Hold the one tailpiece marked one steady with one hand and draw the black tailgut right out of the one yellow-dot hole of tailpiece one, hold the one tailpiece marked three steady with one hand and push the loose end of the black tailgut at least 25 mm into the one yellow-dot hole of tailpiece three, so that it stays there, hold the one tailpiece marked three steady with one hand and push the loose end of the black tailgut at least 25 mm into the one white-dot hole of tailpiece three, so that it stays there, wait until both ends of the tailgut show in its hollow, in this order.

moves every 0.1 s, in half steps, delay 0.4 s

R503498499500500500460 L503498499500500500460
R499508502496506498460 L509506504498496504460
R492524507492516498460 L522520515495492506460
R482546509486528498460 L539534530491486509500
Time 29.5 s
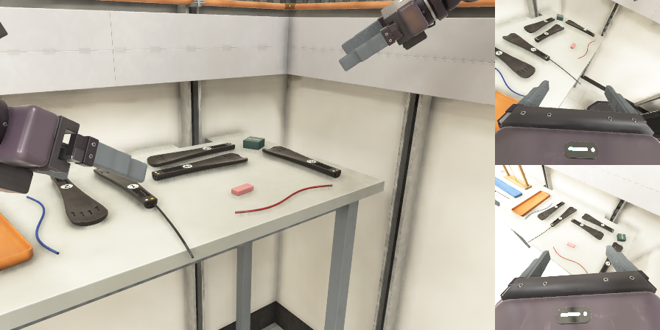C519 R542517432424559526522485596110e665454393 L462544360546553571588484455110e461459258

R474564508478538494474 L553546541487478514500
R463578498472542493500 L563550548483468516460
R453588486469542492500 L571550552483462516460
R444588473469538490500e404588465 L571544550484460515460
R438582463470532488500e398574467 L572536544484456510470
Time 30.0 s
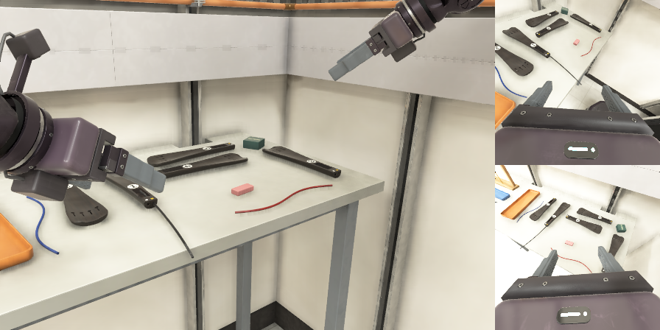C519 R539525434430563533537493593071e661462391 L468550365537559572592487464090e463462258

R433576455476524486500e398556477 L574530536486454506500
R430570451478518485500e396542486 L577524530486454506500
R428564452483516485500e395532492 L580520523485452504500
R423558452488512483500e392522499 L588518516484448501500
R425550457495508482500e391510505 L592516507484450497500e577544566
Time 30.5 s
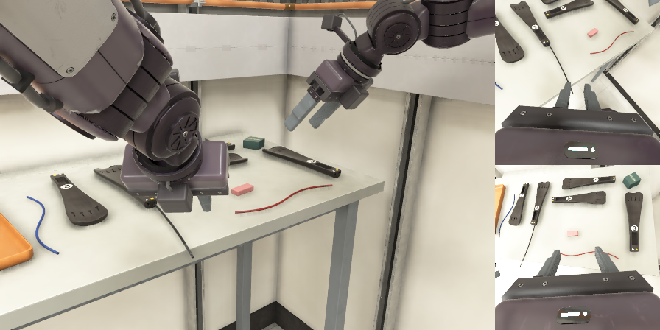C519 R523548428449579534567512573067e638486382 L487563378502573569600495502024e477478261

R430538466502506483500e396500508 L591512500485452495500e561532576
R443526475505504485500 L575508496487460496500
R461516484507502490500 L556504494490472497500
R479506492505500494500 L534502494494484499500e517506535
hold
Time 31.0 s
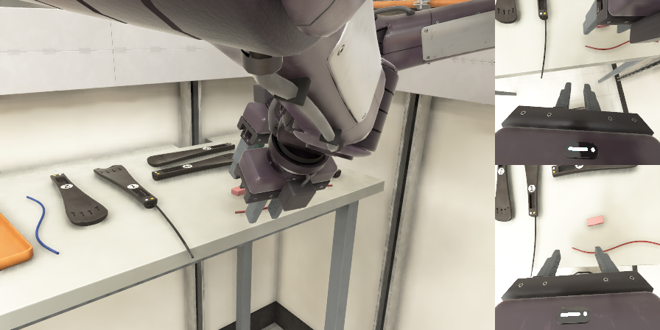C519 R500566415468590530577506563067e603494381 L512568383473583549586499551024e502494277

L503498499
hold
hold
hold
R501500498
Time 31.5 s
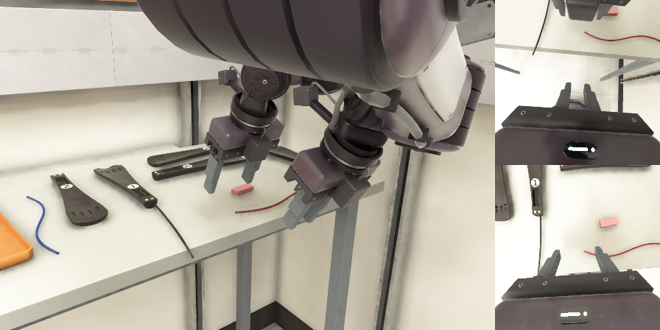C519 R494569413474591533578499563067e594492382 L520569382468586540578500562024e507496284

R502500496
R502498496
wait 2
B501500500
B505502500
B514506499
B523510499
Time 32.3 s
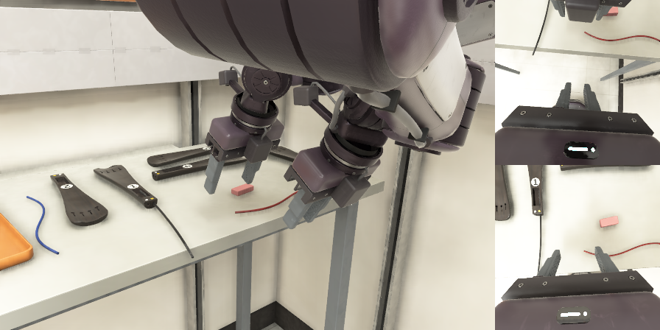C519 R494569413474591533578500563067e594492382 L520569382468586540578500562024e507496285

B531513499
B538516498
B544519498
B548520498
B550521498
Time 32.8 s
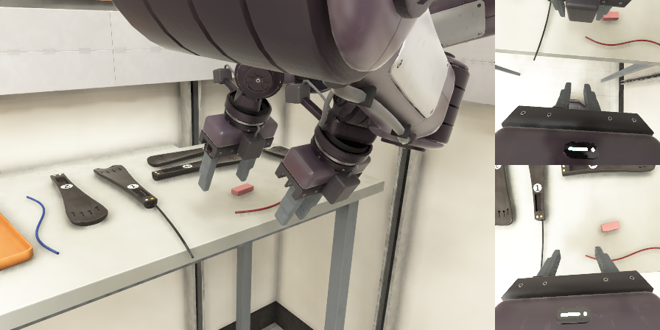C519 R490568416474591533578500562067e589492385 L516569385467585540578501562024e502496288

B550521498
B548521498
B545519498
B541517498
B535514498
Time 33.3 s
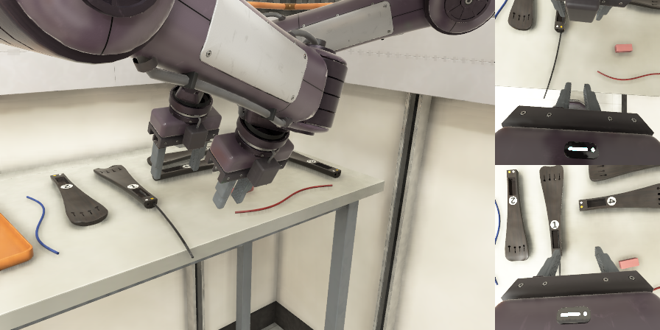C519 R466569430474591533579500562067e566492397 L492569399468586540579500562024e478496301

B527511498
B519508499
B510505500
hold
hold
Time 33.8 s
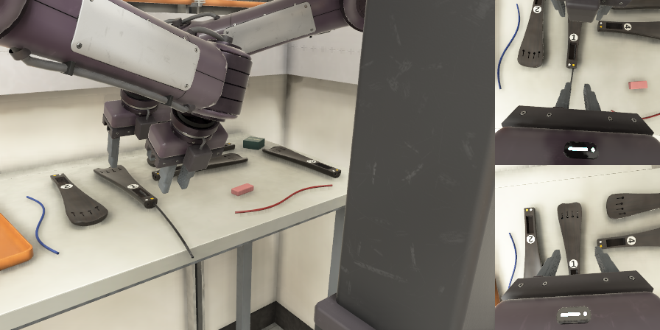C519 R444569443475591533579500561067e544492410 L469569412469586541579500561024e455496314

hold
hold
hold
hold
hold
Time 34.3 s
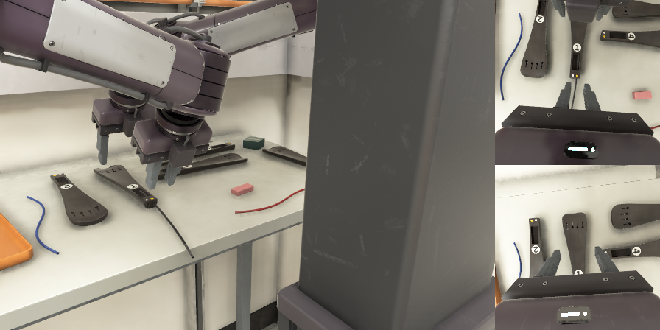C519 R440569445475591534579500561067e540493413 L465569414468586541579500561024e450496317

hold
hold
hold
R494516504 L495516502498500499500
R489534506 L490532507
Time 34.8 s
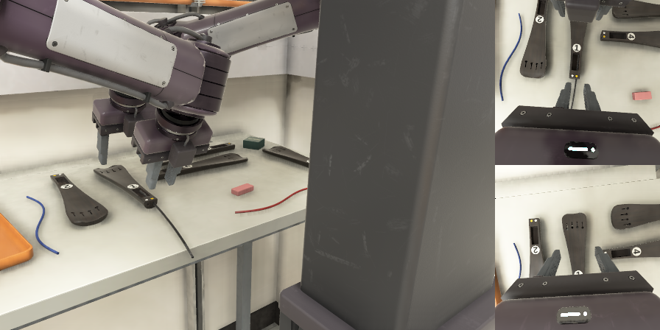C519 R439569446474591533579500561067e539492413 L465569415468586541579500561024e450496317

R491542505 L491540505499500497500
R497544501 L497540501
R500536500 L501534498
R501526498 L503524497
R503514497 L502512496
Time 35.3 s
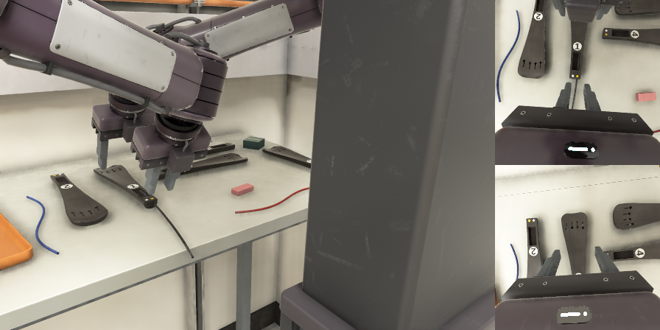C519 R438573447475591534579500561067e536492413 L464573415469586540579501561024e451496318

L501502498
hold
hold
hold
hold
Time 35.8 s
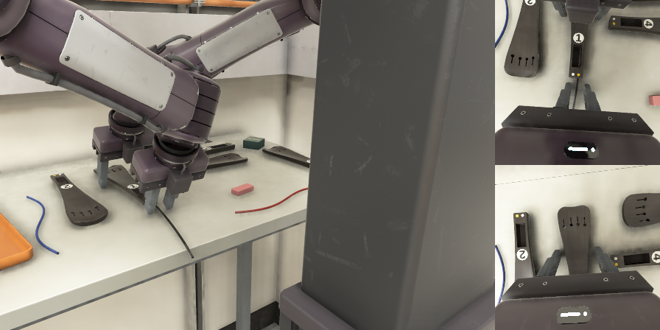C519 R438582447474591534579500561067e531491412 L463581416469587540579500561024e453496319

hold
R501498498 L501496498
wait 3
R500498500500500500460 L501500498500500500476
R500498500500500500460
R501498498499500502460
hold
R503498499500500500460 L503498499
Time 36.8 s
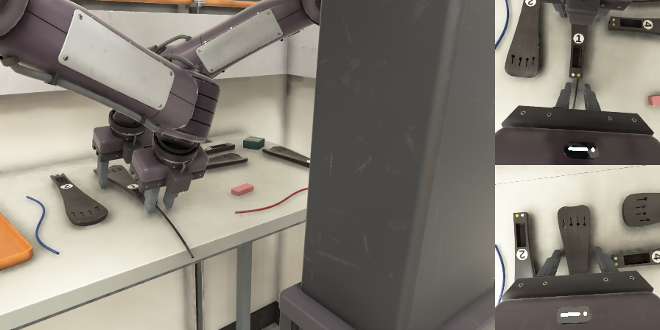C519 R438582447475591534579500561067e531491412 L463581416470587540579500561024e453496319

R503498499500500500490
R501498498500500500490 L508498493
R501498498500500500490 L515498481
L524500467
L529500461
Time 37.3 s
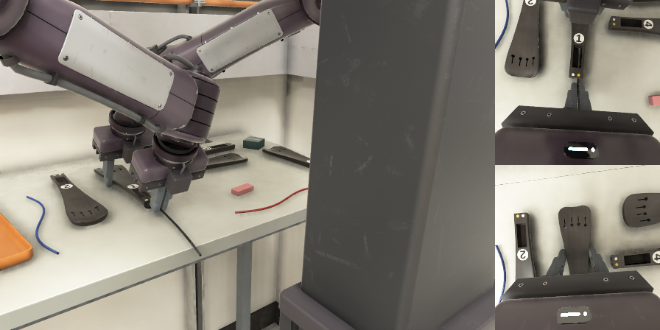C519 R438582447474591533579500561044e531491412 L463581416470587540579500561003e453496319

L532498460
L533498458e514500480
L528500462
L525500470
L516500479
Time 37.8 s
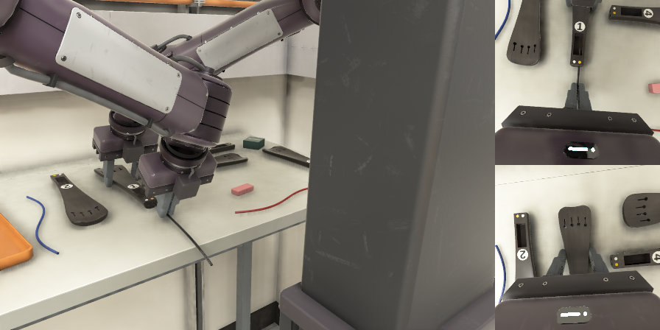C519 R438582447474591533579500561044e531491412 L469581408470587540579500561003e454496315

L507500490
hold
hold
hold
hold
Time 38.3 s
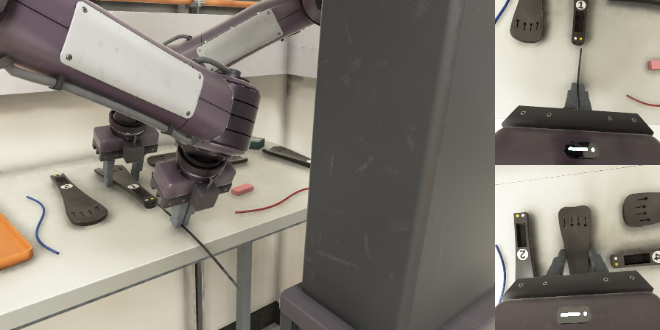C519 R438582447474591533579500561044e531491412 L475581401470586540579500561003e456496311

hold
R503498499502500501522
hold
hold
hold
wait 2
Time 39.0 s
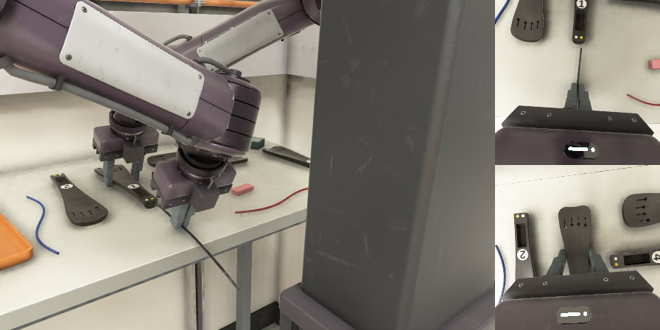C519 R438582447474591534579500561044e531491412 L475581400470587540579500561003e456496311

hold
hold
Le487500509
L503498499e462498525
Le447496533
Le446494537
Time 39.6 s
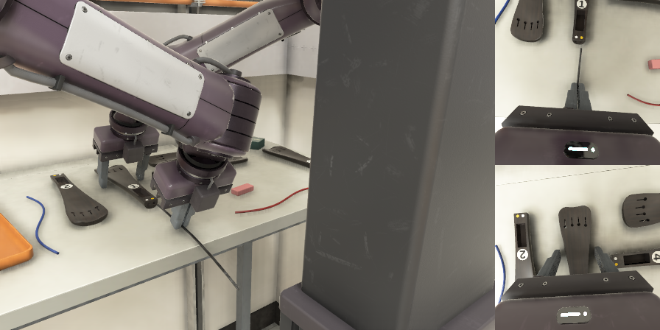C519 R438582447474591534579500561066e531491412 L475581400470587540579500561003e456496311

Le449492538
R501498498 Le453490540
L501500498e456488539
Le460486539
Le463484538
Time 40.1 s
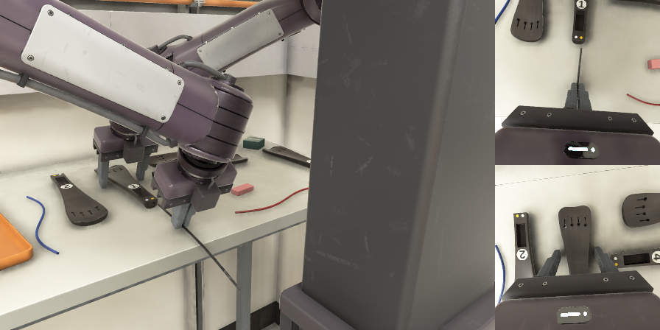C519 R438582447474591534579500561066e531491412 L475581400469586540579500561003e446495317

R503494499 L506496501498496499500e479488532
R503484499 L512492503498488499500e500496524
R501474498 L523486508500480500500
R501466498 L530482512498476499500
R497466492499496497500 L535480514499472497500
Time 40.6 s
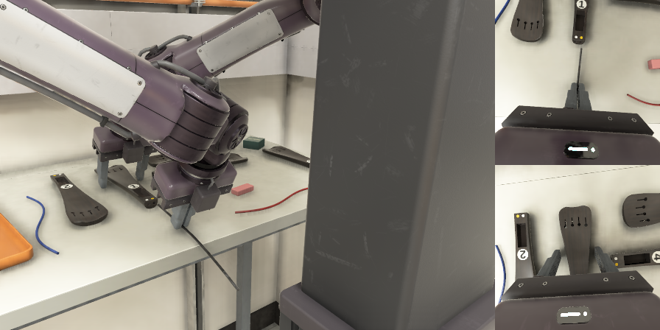C519 R438582447474590534579500561066e531491412 L475581400469586540579500561003e434491329

R489468480496486494500 L535478514499468497500
R479474468494478493500 L533478515498468499500
R474480460493474492500e478498490 L529480513498472499500
R472486454492470490500e471496487 L528482511498476499500
R472490454492470490500 L524484509500478500500
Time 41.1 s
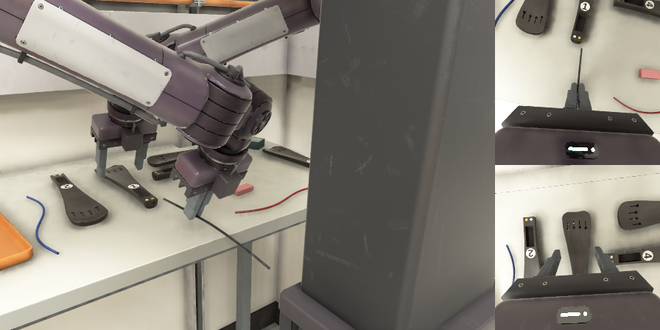C519 R437575446474591533578500562066e534491413 L481577403464587533566500575003e440492336

R475492458493472490500 L523486508500480500500
R476494461493474490500 L521488507498482499500
R482498468493478492500 L517490506499486497500
R486498474494484495500 L512492503501490498500
R492498483497490497500 L506496501500494500500
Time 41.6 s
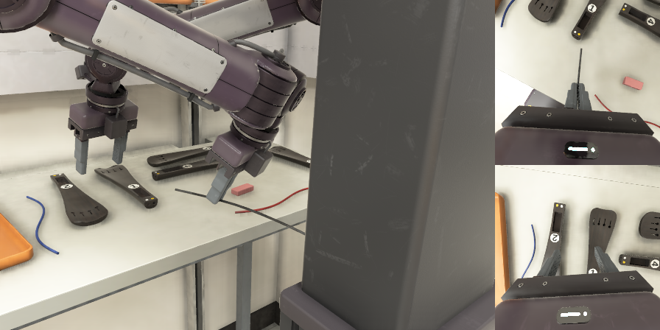C519 R430570436475595520560499580066e529490411 L489572407457588521544500590003e451493343

L503498499
hold
hold
hold
L501498498
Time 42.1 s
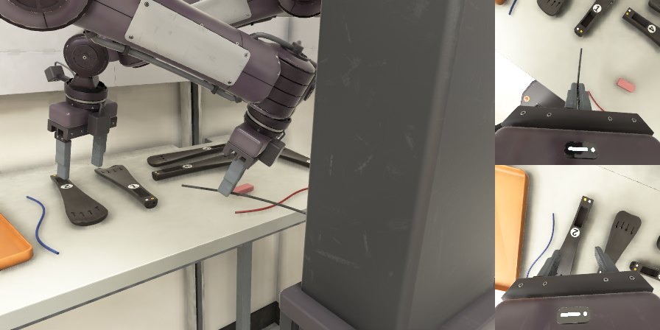C519 R425570428479597511544500590066e522488410 L493570409456589515533500594003e457493346

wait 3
B500499497
B502493488
B505486475
B507478462
B508471450
B509465441
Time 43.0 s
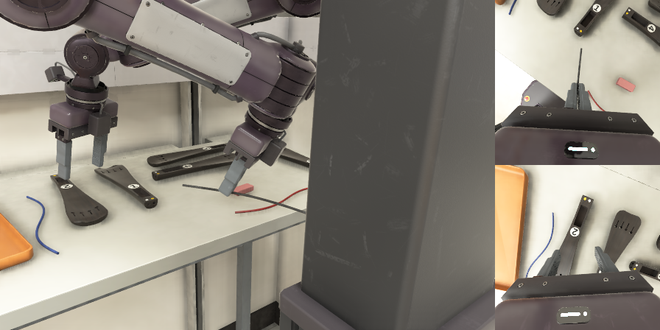C519 R426570429479597511545500589066e522488410 L494570409456589515534500594003e457492347

B510462434
B510459430
B510459428
B510460429
B509463434
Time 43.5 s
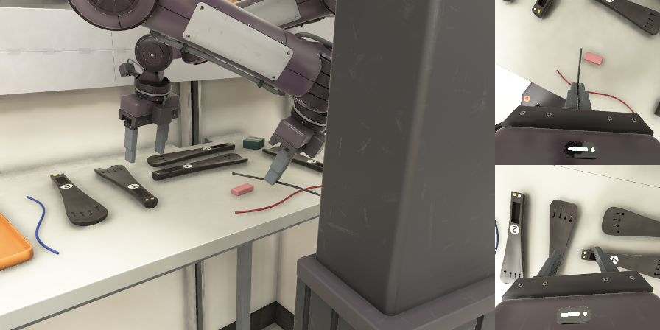C519 R453570456481597514560500580066e542488419 L516570425460589523550501586003e467492367

B509466442
B508472451
B506478462
B504486475
B502494489
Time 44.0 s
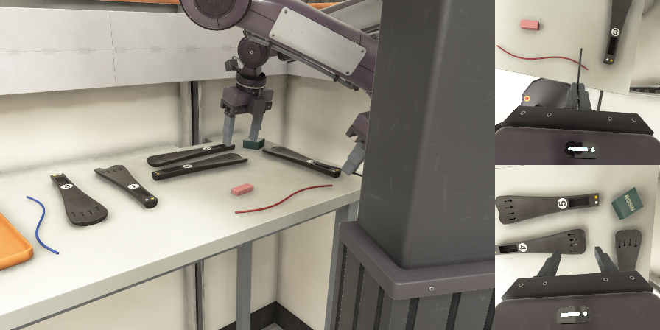C519 R501570486486597519579500561066e577488426 L554570438467589533571501570002e491492396

hold
hold
hold
hold
hold
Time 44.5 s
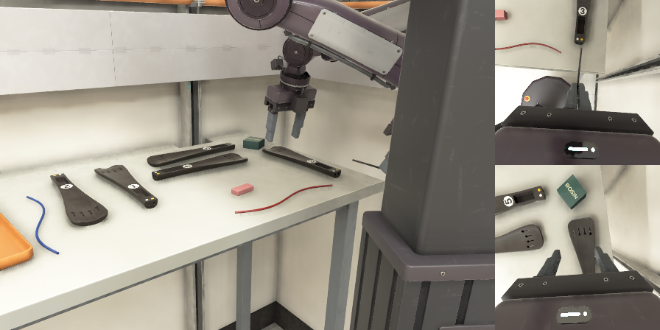C519 R522570493487597520585500553066e593488427 L569570441471589536578501562002e504493407

hold
hold
hold
hold
R512512502500500500503 L491510511
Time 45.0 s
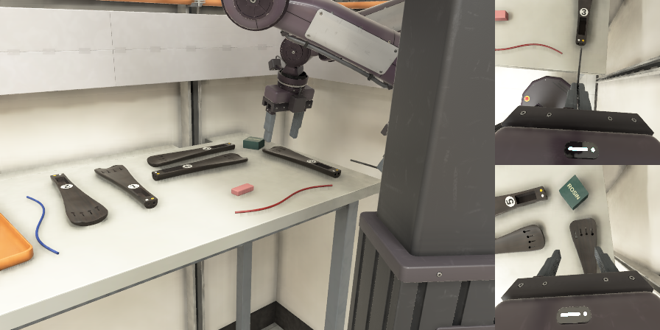C519 R522570493488597520585500553066e593488427 L568570441471589536578501562002e504492407

R527528507 L485522524502498500500
R525540507 L486532520
R515544504500498500500 L493536511
R506538501 L498532502
R501526496 L500522498
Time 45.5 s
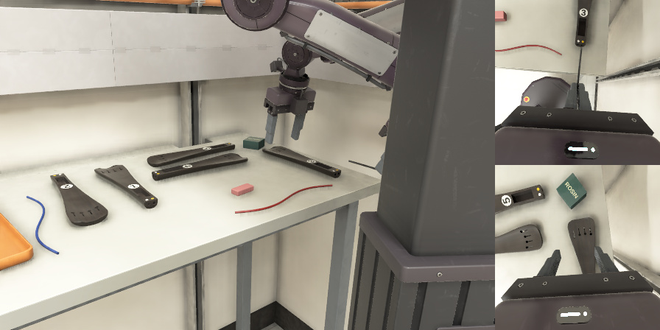C519 R523572494488597520585500553066e594488427 L567572443471589536578500563002e504493407

R499512496 L499512496
hold
hold
hold
hold
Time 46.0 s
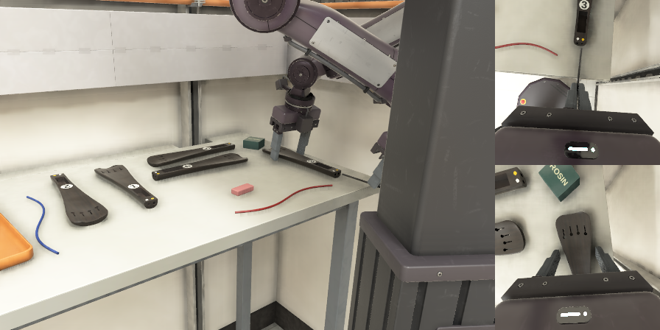C519 R526582495488597520585500553069e591486430 L566580445470588536578500563002e507493403

hold
R500498498500500500460
R500498498500500500460
R500498498500500500460
hold
R500498498500500500460
R500498498500500500490
R500500498500500500490
R500502498500500500490
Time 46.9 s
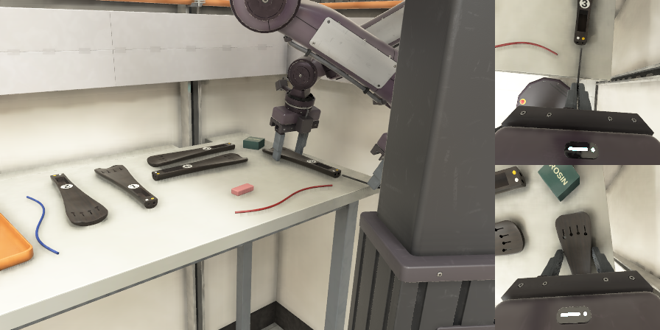C519 R526582495488597520585500553050e591486430 L566580445471588536578500563002e507493403

R500504498
hold
hold
hold
hold
L495500509
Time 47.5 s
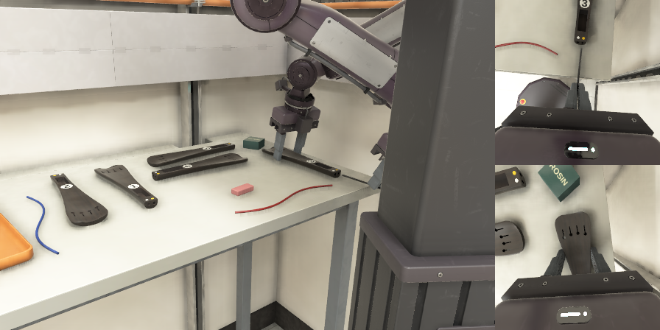C519 R526582495488597520585500553049e591486430 L566580445471588536578500563002e507493403

L490502515502500502500
L488502516
L489500511
L489498511
L488498514
L484500518
L481500523
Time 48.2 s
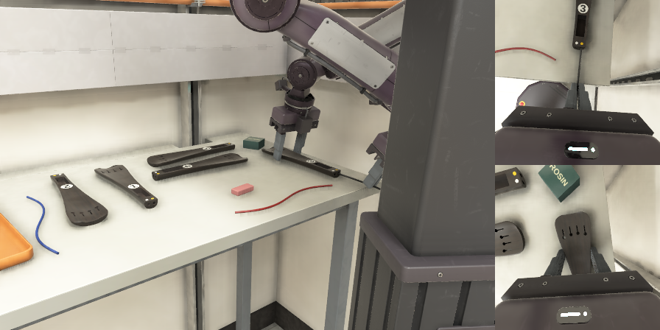C519 R526582495488597520585500553049e591486430 L564580448470588537578500563002e507493404

L481500523
L482500520
hold
L498498502
hold
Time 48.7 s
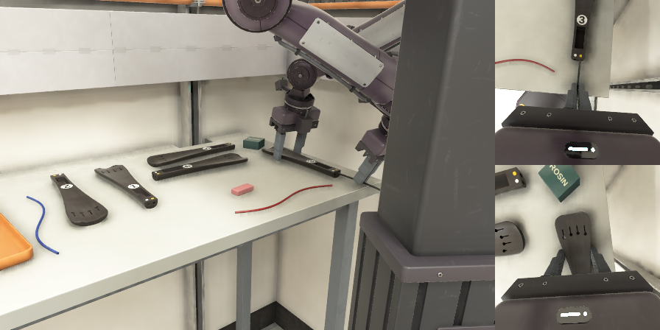C519 R526582495488597520585500553049e591486430 L560581454470588537578500563002e504493405

hold
hold
L500500498
hold
L499500496
hold
L498500498
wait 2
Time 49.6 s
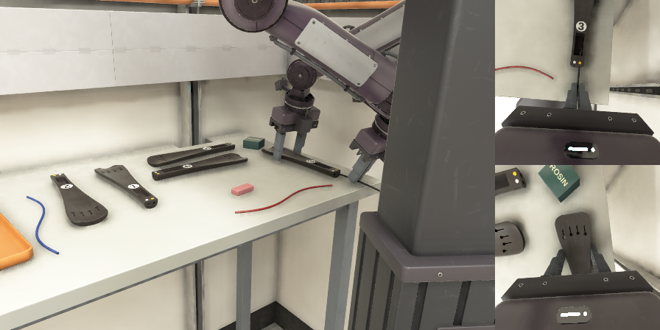C519 R526582495488597520585500553049e591486430 L558581456470588537578500563002e502493405

hold
L500500498500500500523
hold
hold
L500498500
hold
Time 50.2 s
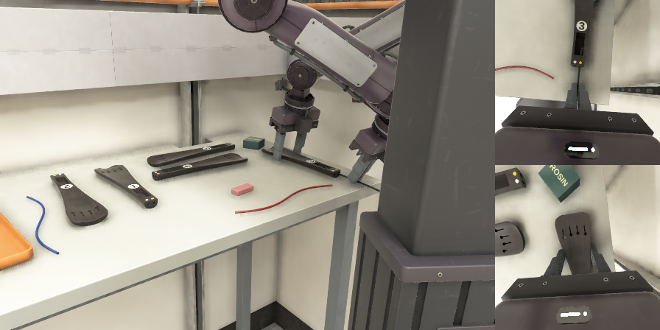C519 R526582495488597520585500553049e591486430 L558581455470588537578500563002e502493405

hold
hold
Le489498511
Le483494522
Le483492524
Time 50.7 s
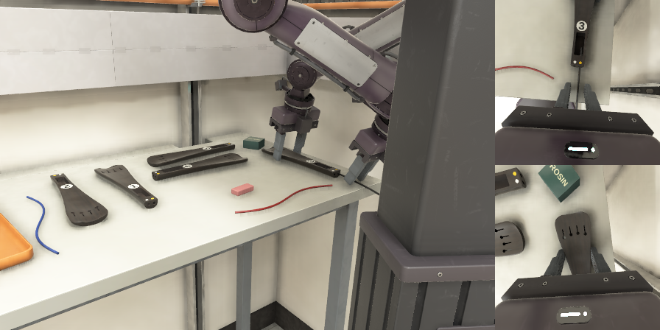C519 R526582495488597520585500553049e591486430 L558581456470588537578500563025e502493405

Le485492522
Le489492522
Le493492521
Le497492521
Le501492520
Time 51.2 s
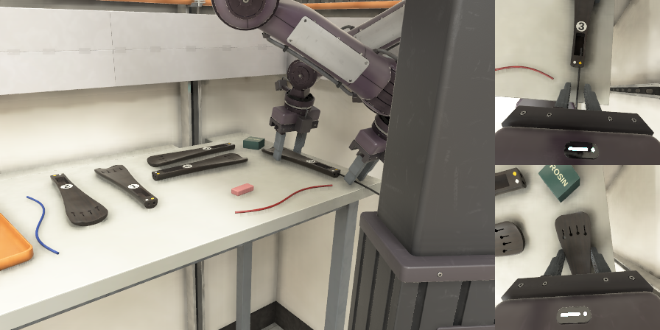C519 R526582495487597520585500553049e591486430 L558581456470588537578500563025e499492409

Le503490520
Le507490519
Le511490521
Le513488523
L503490496501488494500
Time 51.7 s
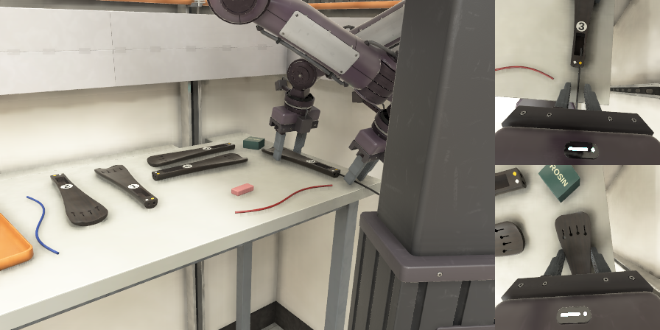C519 R526582495487597520585500553049e591486430 L558581456470588537578500563025e498489416

L507478489504470483500
L508480483505448473500
L512490480507430465500
L515498478507422463500
L515500478505418463500
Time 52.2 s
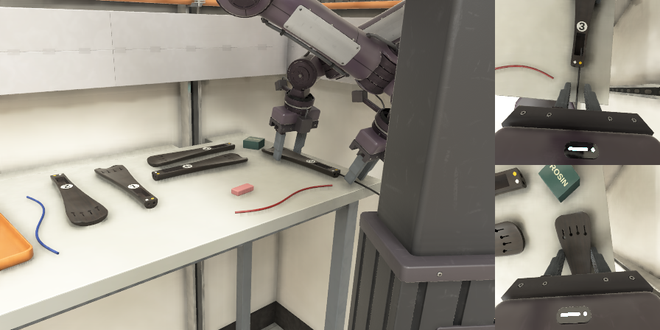C519 R526582495487597520585500553049e591486430 L559579455471589536573496568025e498488419

L517500478504414465500
L517502478502414469500
L515504478500414472500
L515504478499412474500
L517504476497412476500
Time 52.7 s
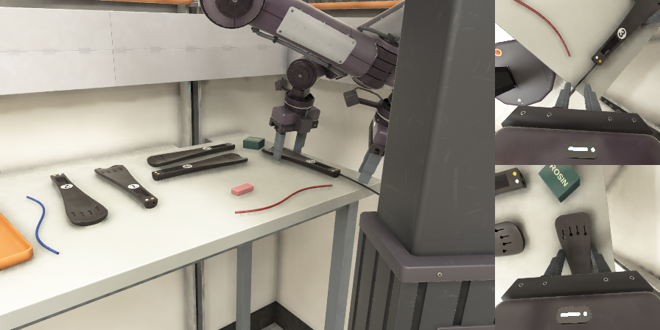C519 R526582495487597520585500553049e591486430 L562577450479595525515478596025e494492410

L517504476495412478500
L515504478492410483500
L517506478490410485500
L517508478488410487500
L515508478485412490500e538494465
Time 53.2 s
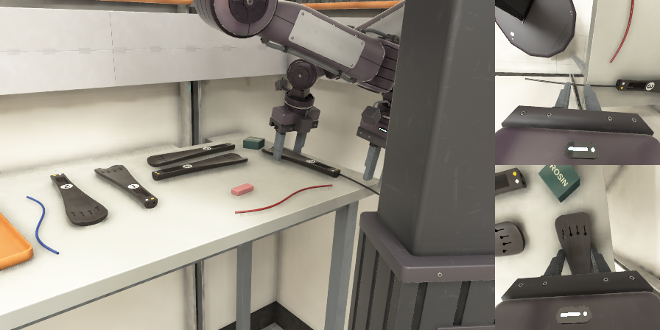C519 R526582495487597520585500553049e591486430 L567579443492599509426488566025e499496392

L510506483489440493500e522496481
L503502492496476497500e507498493
L502498498
hold
hold
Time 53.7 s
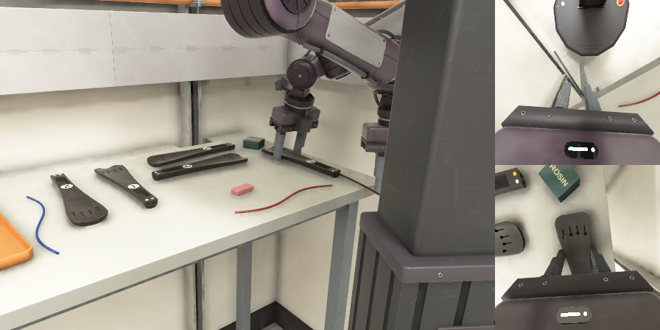C519 R526582495487597520585500553049e590486430 L571581438502600496400502494025e508496383

hold
Le491502507
Le482504514
Le478504519
Le479502521
Le483502522
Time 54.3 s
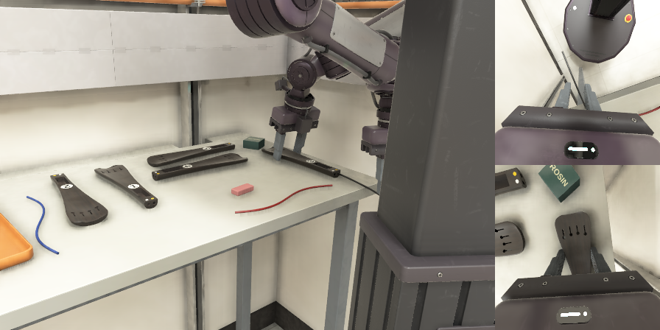C519 R526582495487597520585500553049e590486430 L572581437504600494401503483025e508496382

Le485500524
L500500498500500500500e488500528
Le488498530
L500500498500498500500e491498527
L502502498498492498500e502498512
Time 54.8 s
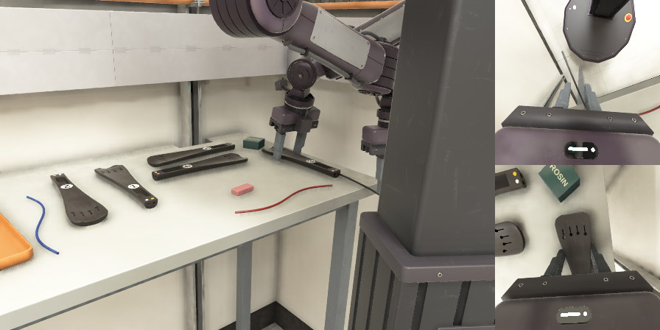C519 R526582495487597520585500553049e591486430 L572581437504600494401503483025e503496387

L505504493496486499500
L509508491494478499500
L509510491492472499500
L509510491492470499500
L509510491494468499500
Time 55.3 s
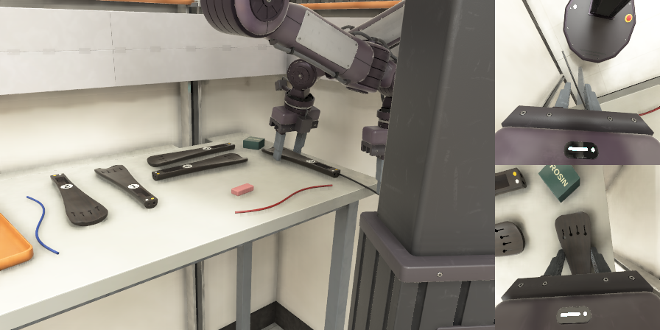C519 R526582495487597520585500553049e591486430 L572581437504600494402503479025e501496392

L509510489494470499500
L507510491494474499500
L507508493496480499500
L505506495496484499500
L503504496498488498500
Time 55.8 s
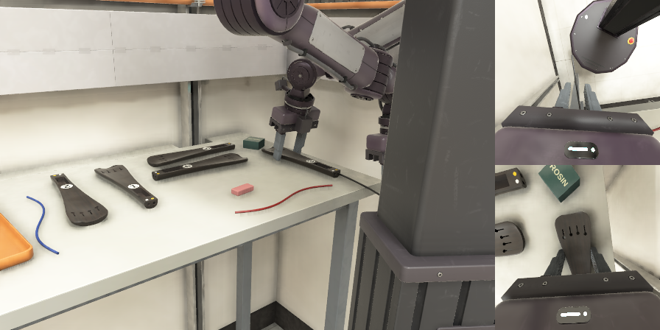C519 R526582495487597520585500553049e591486430 L574584435507599489410502456025e505496390

L502502498498492500500
L500500498
hold
L500498498
hold
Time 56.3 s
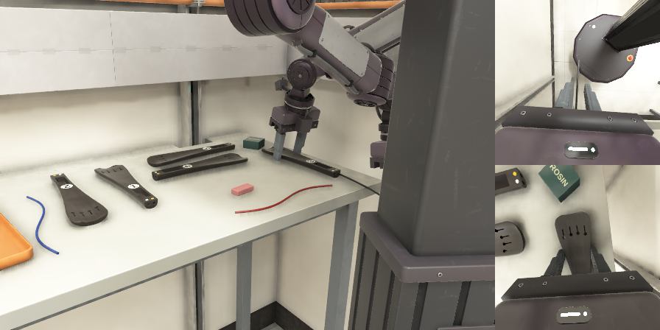C519 R526582495487597520585500553049e590486430 L576586433511598486421500439025e508495387

L500500498502500500474
hold
hold
hold
hold
hold
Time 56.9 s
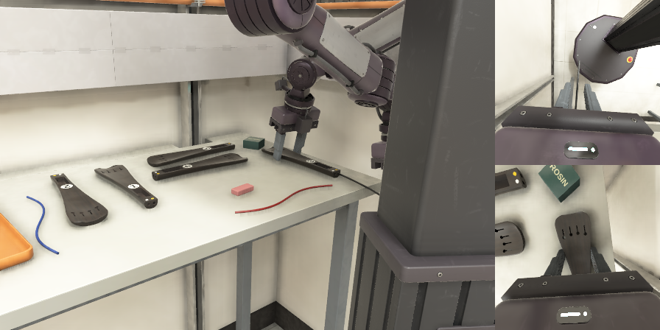C519 R526582495487597520585500553049e590486430 L576586433511598486421500438025e508495387

hold
hold
L496498497500506500500
L487494490500522500500
L476490485500538500500
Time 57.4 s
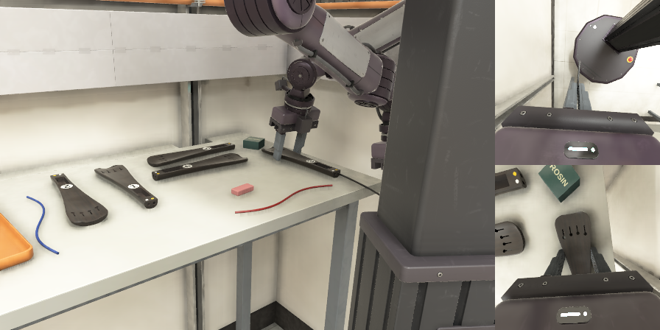C519 R526582495487597520585500553049e590486430 L576586433511598486421500438002e508495387

L465486480500552500500
L457484479500564502500
L453484482501568504500
L454484488501568506500
R503504496 L457486492499568506500e481500523
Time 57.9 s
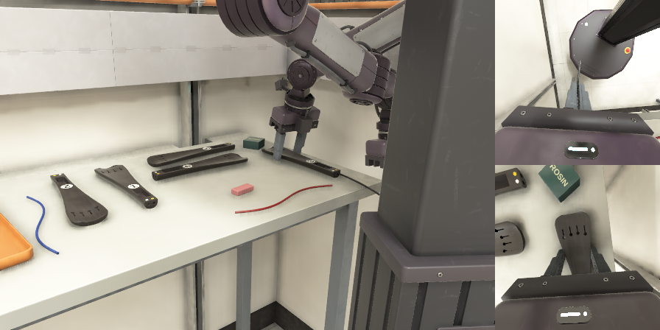C519 R526582495487597520585500553049e590486430 L573585431508598484410500457002e506496387

L459488497499566506500
L462488501497566508500
L466488504497568510500
L473488510499568510500
L475490511498566512500
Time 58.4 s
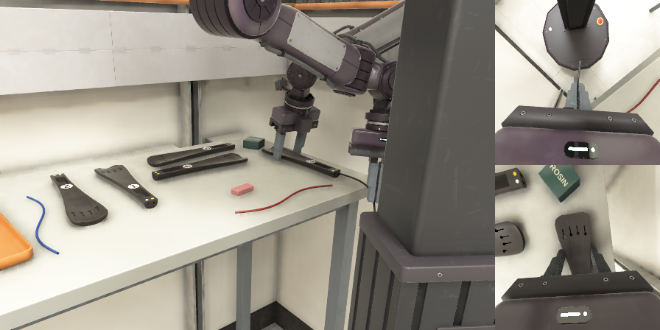C519 R526582495487597520585500553049e591486430 L560581428493599484402496521002e497497389

L482492514496566513500
L490492517491566511500
L496494515493550509500
L501498506497522504500
hold
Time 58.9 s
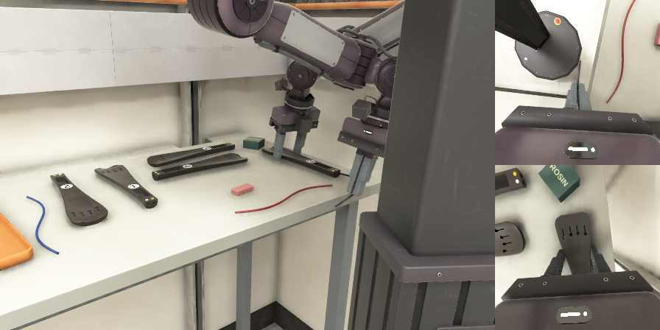C519 R526582495487597520585500553049e591486430 L552578430475597493436489576002e496496396

hold
hold
Le493502493
hold
Le488504483
hold
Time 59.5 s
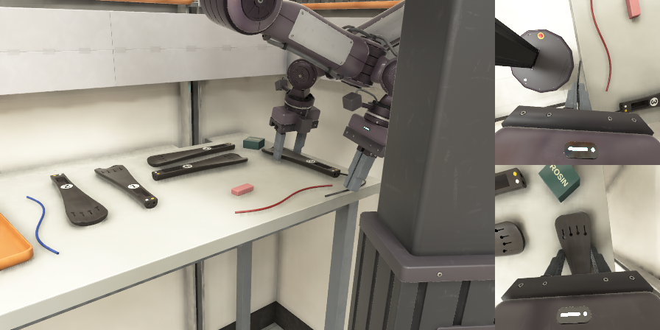C519 R526582495487597520585500553049e591486430 L551577433469595497461490592002e499495401

Le486504484
hold
L500498498502502500500e489502489
L500498502500512500500
L501498506498524500500
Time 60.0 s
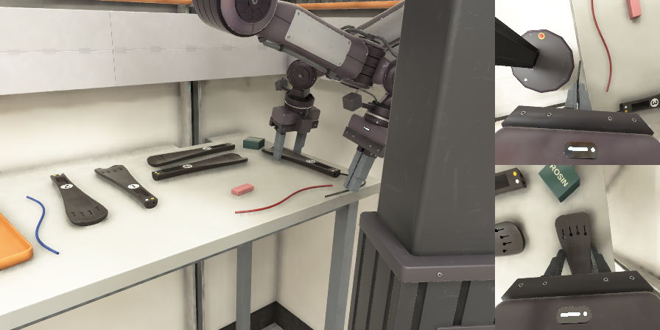C519 R526582495487597520585500553049e591486430 L551577432469595496461491592002e497495398

L504496514498534500500
L508496517496542503500
L511496521497546504500
L513496521497548504500
L513498521496548503500
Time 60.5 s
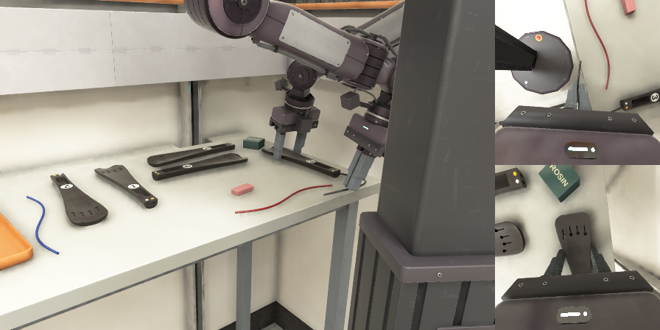C519 R526582495487597520584500553049e591486430 L551577434468595499470491595002e494496396

L513500523496548503500
L513502523497548504500e506490529
L513504524497548506500e503490526
L511506523499548504500e499490526
L511508523501546504500e498488533
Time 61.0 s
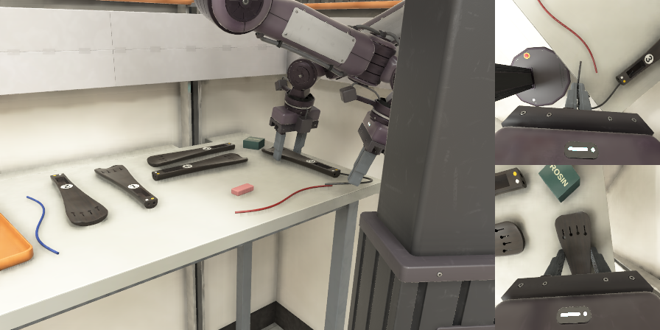C519 R526582495487597520584500554049e591486430 L554576439467594510513494599002e496494405

L511508523501544504500
L511508521501542504500
L508506515500534502500e497490521
L505504509500524502500e495496511
L501502504500512500500
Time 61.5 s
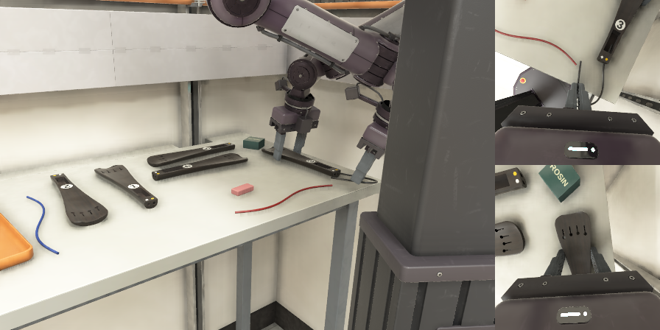C519 R526582495487597520584500554049e591486430 L557578447470592524560498580002e497490415

L500500502
hold
hold
hold
Le499502494
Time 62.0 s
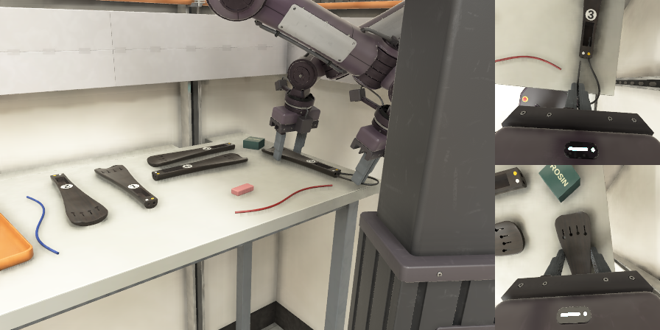C519 R526582495487597520584500554049e591486430 L559580450475592530577500564002e496489418

hold
L502500498502502502500e499504490
L504498501504502503500e505504493
L503498504504500503500
L499498506
L497500506
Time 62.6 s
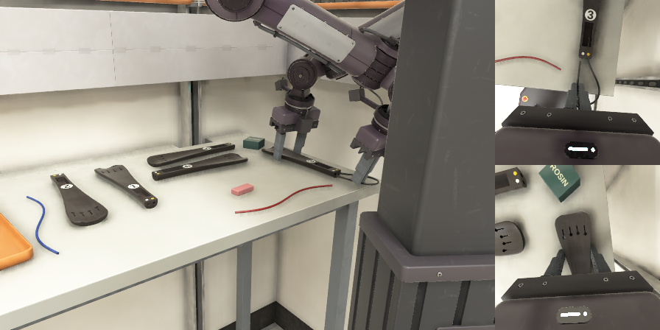C519 R526582495487597520584500554049e591486430 L559580450475592530576500564002e496489417

L495500509
L491500509
L489500511
L486500516502500502500
L483500522504500503500
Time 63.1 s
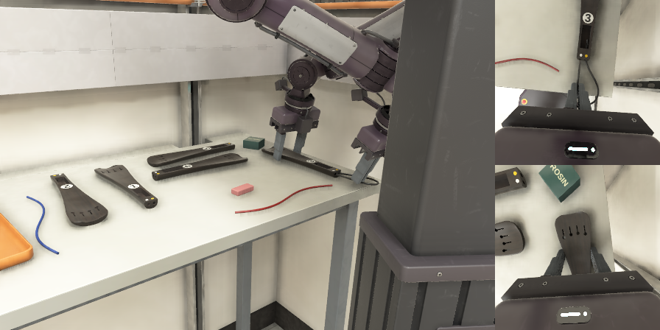C519 R526582495487597520584500554049e591486430 L559580451473591532577500564002e496489417

L481500525
L481500525
L486500518
hold
hold
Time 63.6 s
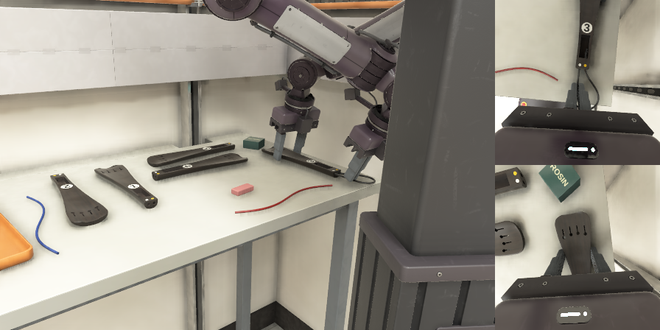C519 R526582495487597520584500554049e591486430 L555580456472590533577500564002e495489418

L500498500
hold
L500500500500500500516
L500500498
hold
hold
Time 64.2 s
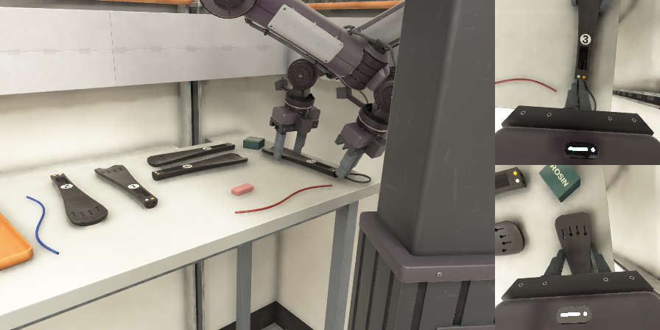C519 R526582495487597520584500554049e591486430 L552580460472590534577500564002e493488419

hold
hold
L500498498
L497498496
L497500494
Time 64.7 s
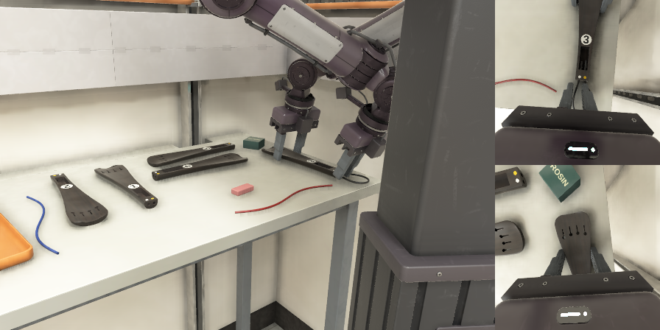C519 R526582495487597520584500554049e591486430 L552580460471590533577501564018e493488419

L497500492
L497494494
L499486494
L501478494
L501468494
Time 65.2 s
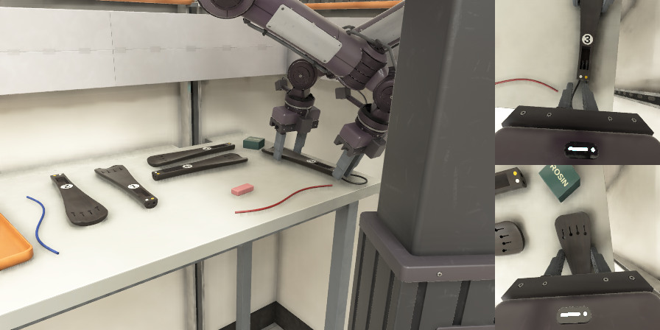C519 R526582495487597520584500554049e591486430 L552580459472590534577500564018e492488419

L499468494
L499482496
hold
hold
R503504496500502500520
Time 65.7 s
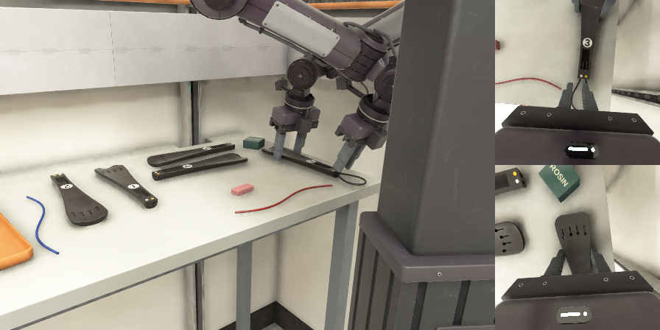C519 R526582495487597520584500554049e591486430 L552574458472590534577500564018e490488418

hold
hold
hold
hold
hold
R499500496 L499498496
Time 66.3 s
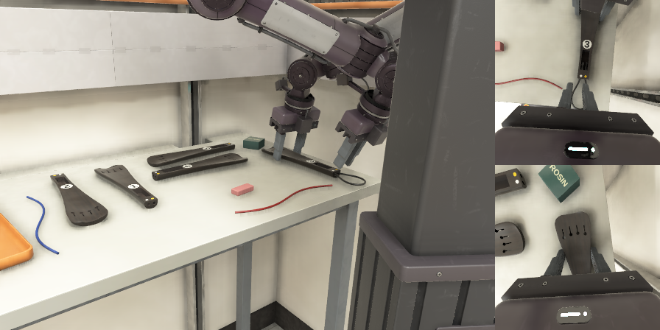C519 R526582495487597520585500553056e591486430 L552573457472590534577500564018e489489417

R499484496 L498486484
R497462496 L496470466
R490436497 L494456450
R479420493e505506489 L492450441
R475428493e495504491 L493456448
R477448497 L493470465
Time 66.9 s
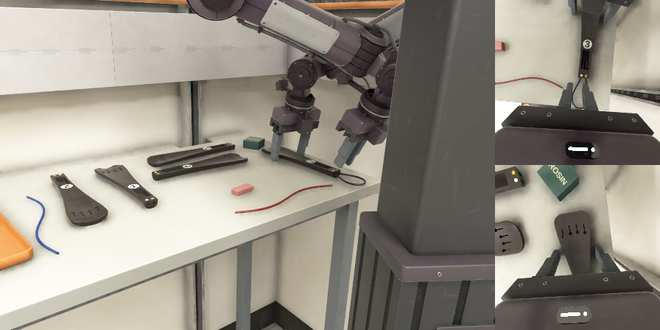C519 R526581495487597520585500553069e592487429 L552572456472590534577500564018e488489417

R488472498 L496484482
R496490501
hold
hold
hold
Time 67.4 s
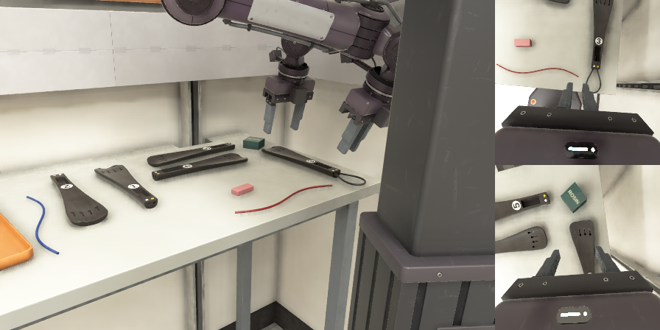C519 R521564494487597520585500553069e594488426 L550561444472590534577500564018e481491409

hold
hold
L501500496
hold
hold
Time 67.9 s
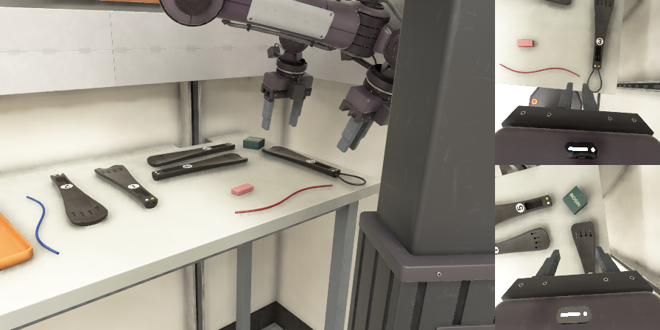C519 R520563494488597520585500553069e594488427 L550560443472590534577500564018e481491408

hold
hold
hold
hold
hold
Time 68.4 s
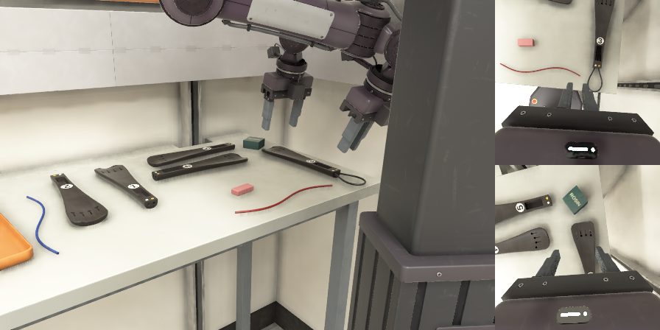C519 R520563494488597520585500553069e594488427 L550560443472590534577500564018e481491408

hold
hold
hold
hold
hold
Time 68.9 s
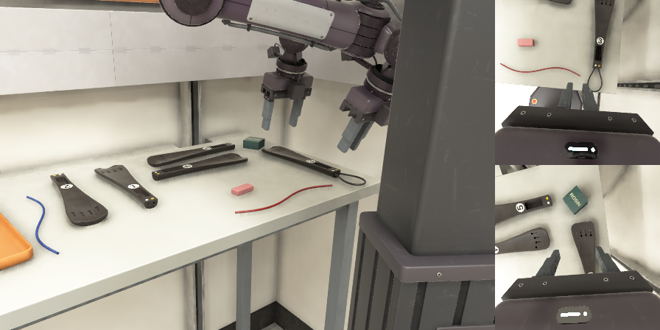C519 R520563494488597520585500553069e594488427 L550560443472590534577500564018e481491408

hold
hold
hold
hold
hold
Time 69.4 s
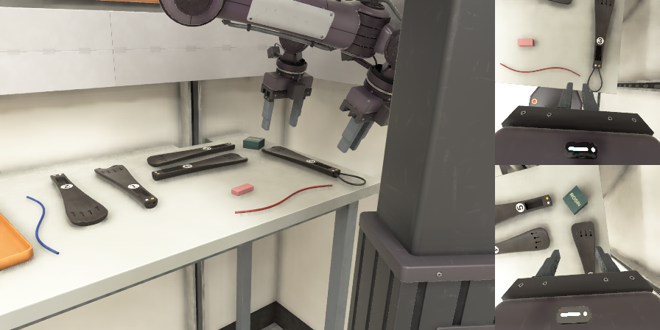C519 R520563494488597520585500553069e594488427 L550560443472590534577500564018e481491408

hold
hold
hold
hold
hold
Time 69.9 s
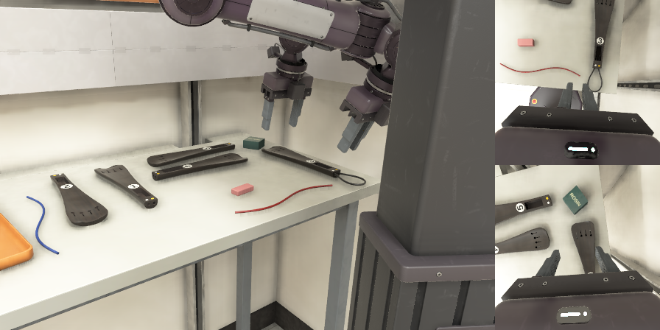C519 R520563494488597520585500553069e594488427 L550560443472590534577500564018e481491408

hold
hold
hold
hold
hold
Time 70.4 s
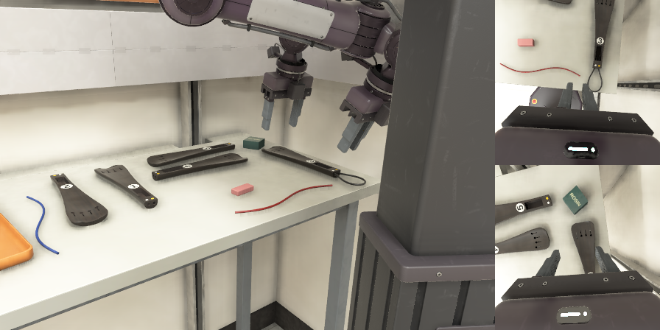C519 R520563494488597520585500553069e594488427 L550560443472590534577500564018e481491408

done
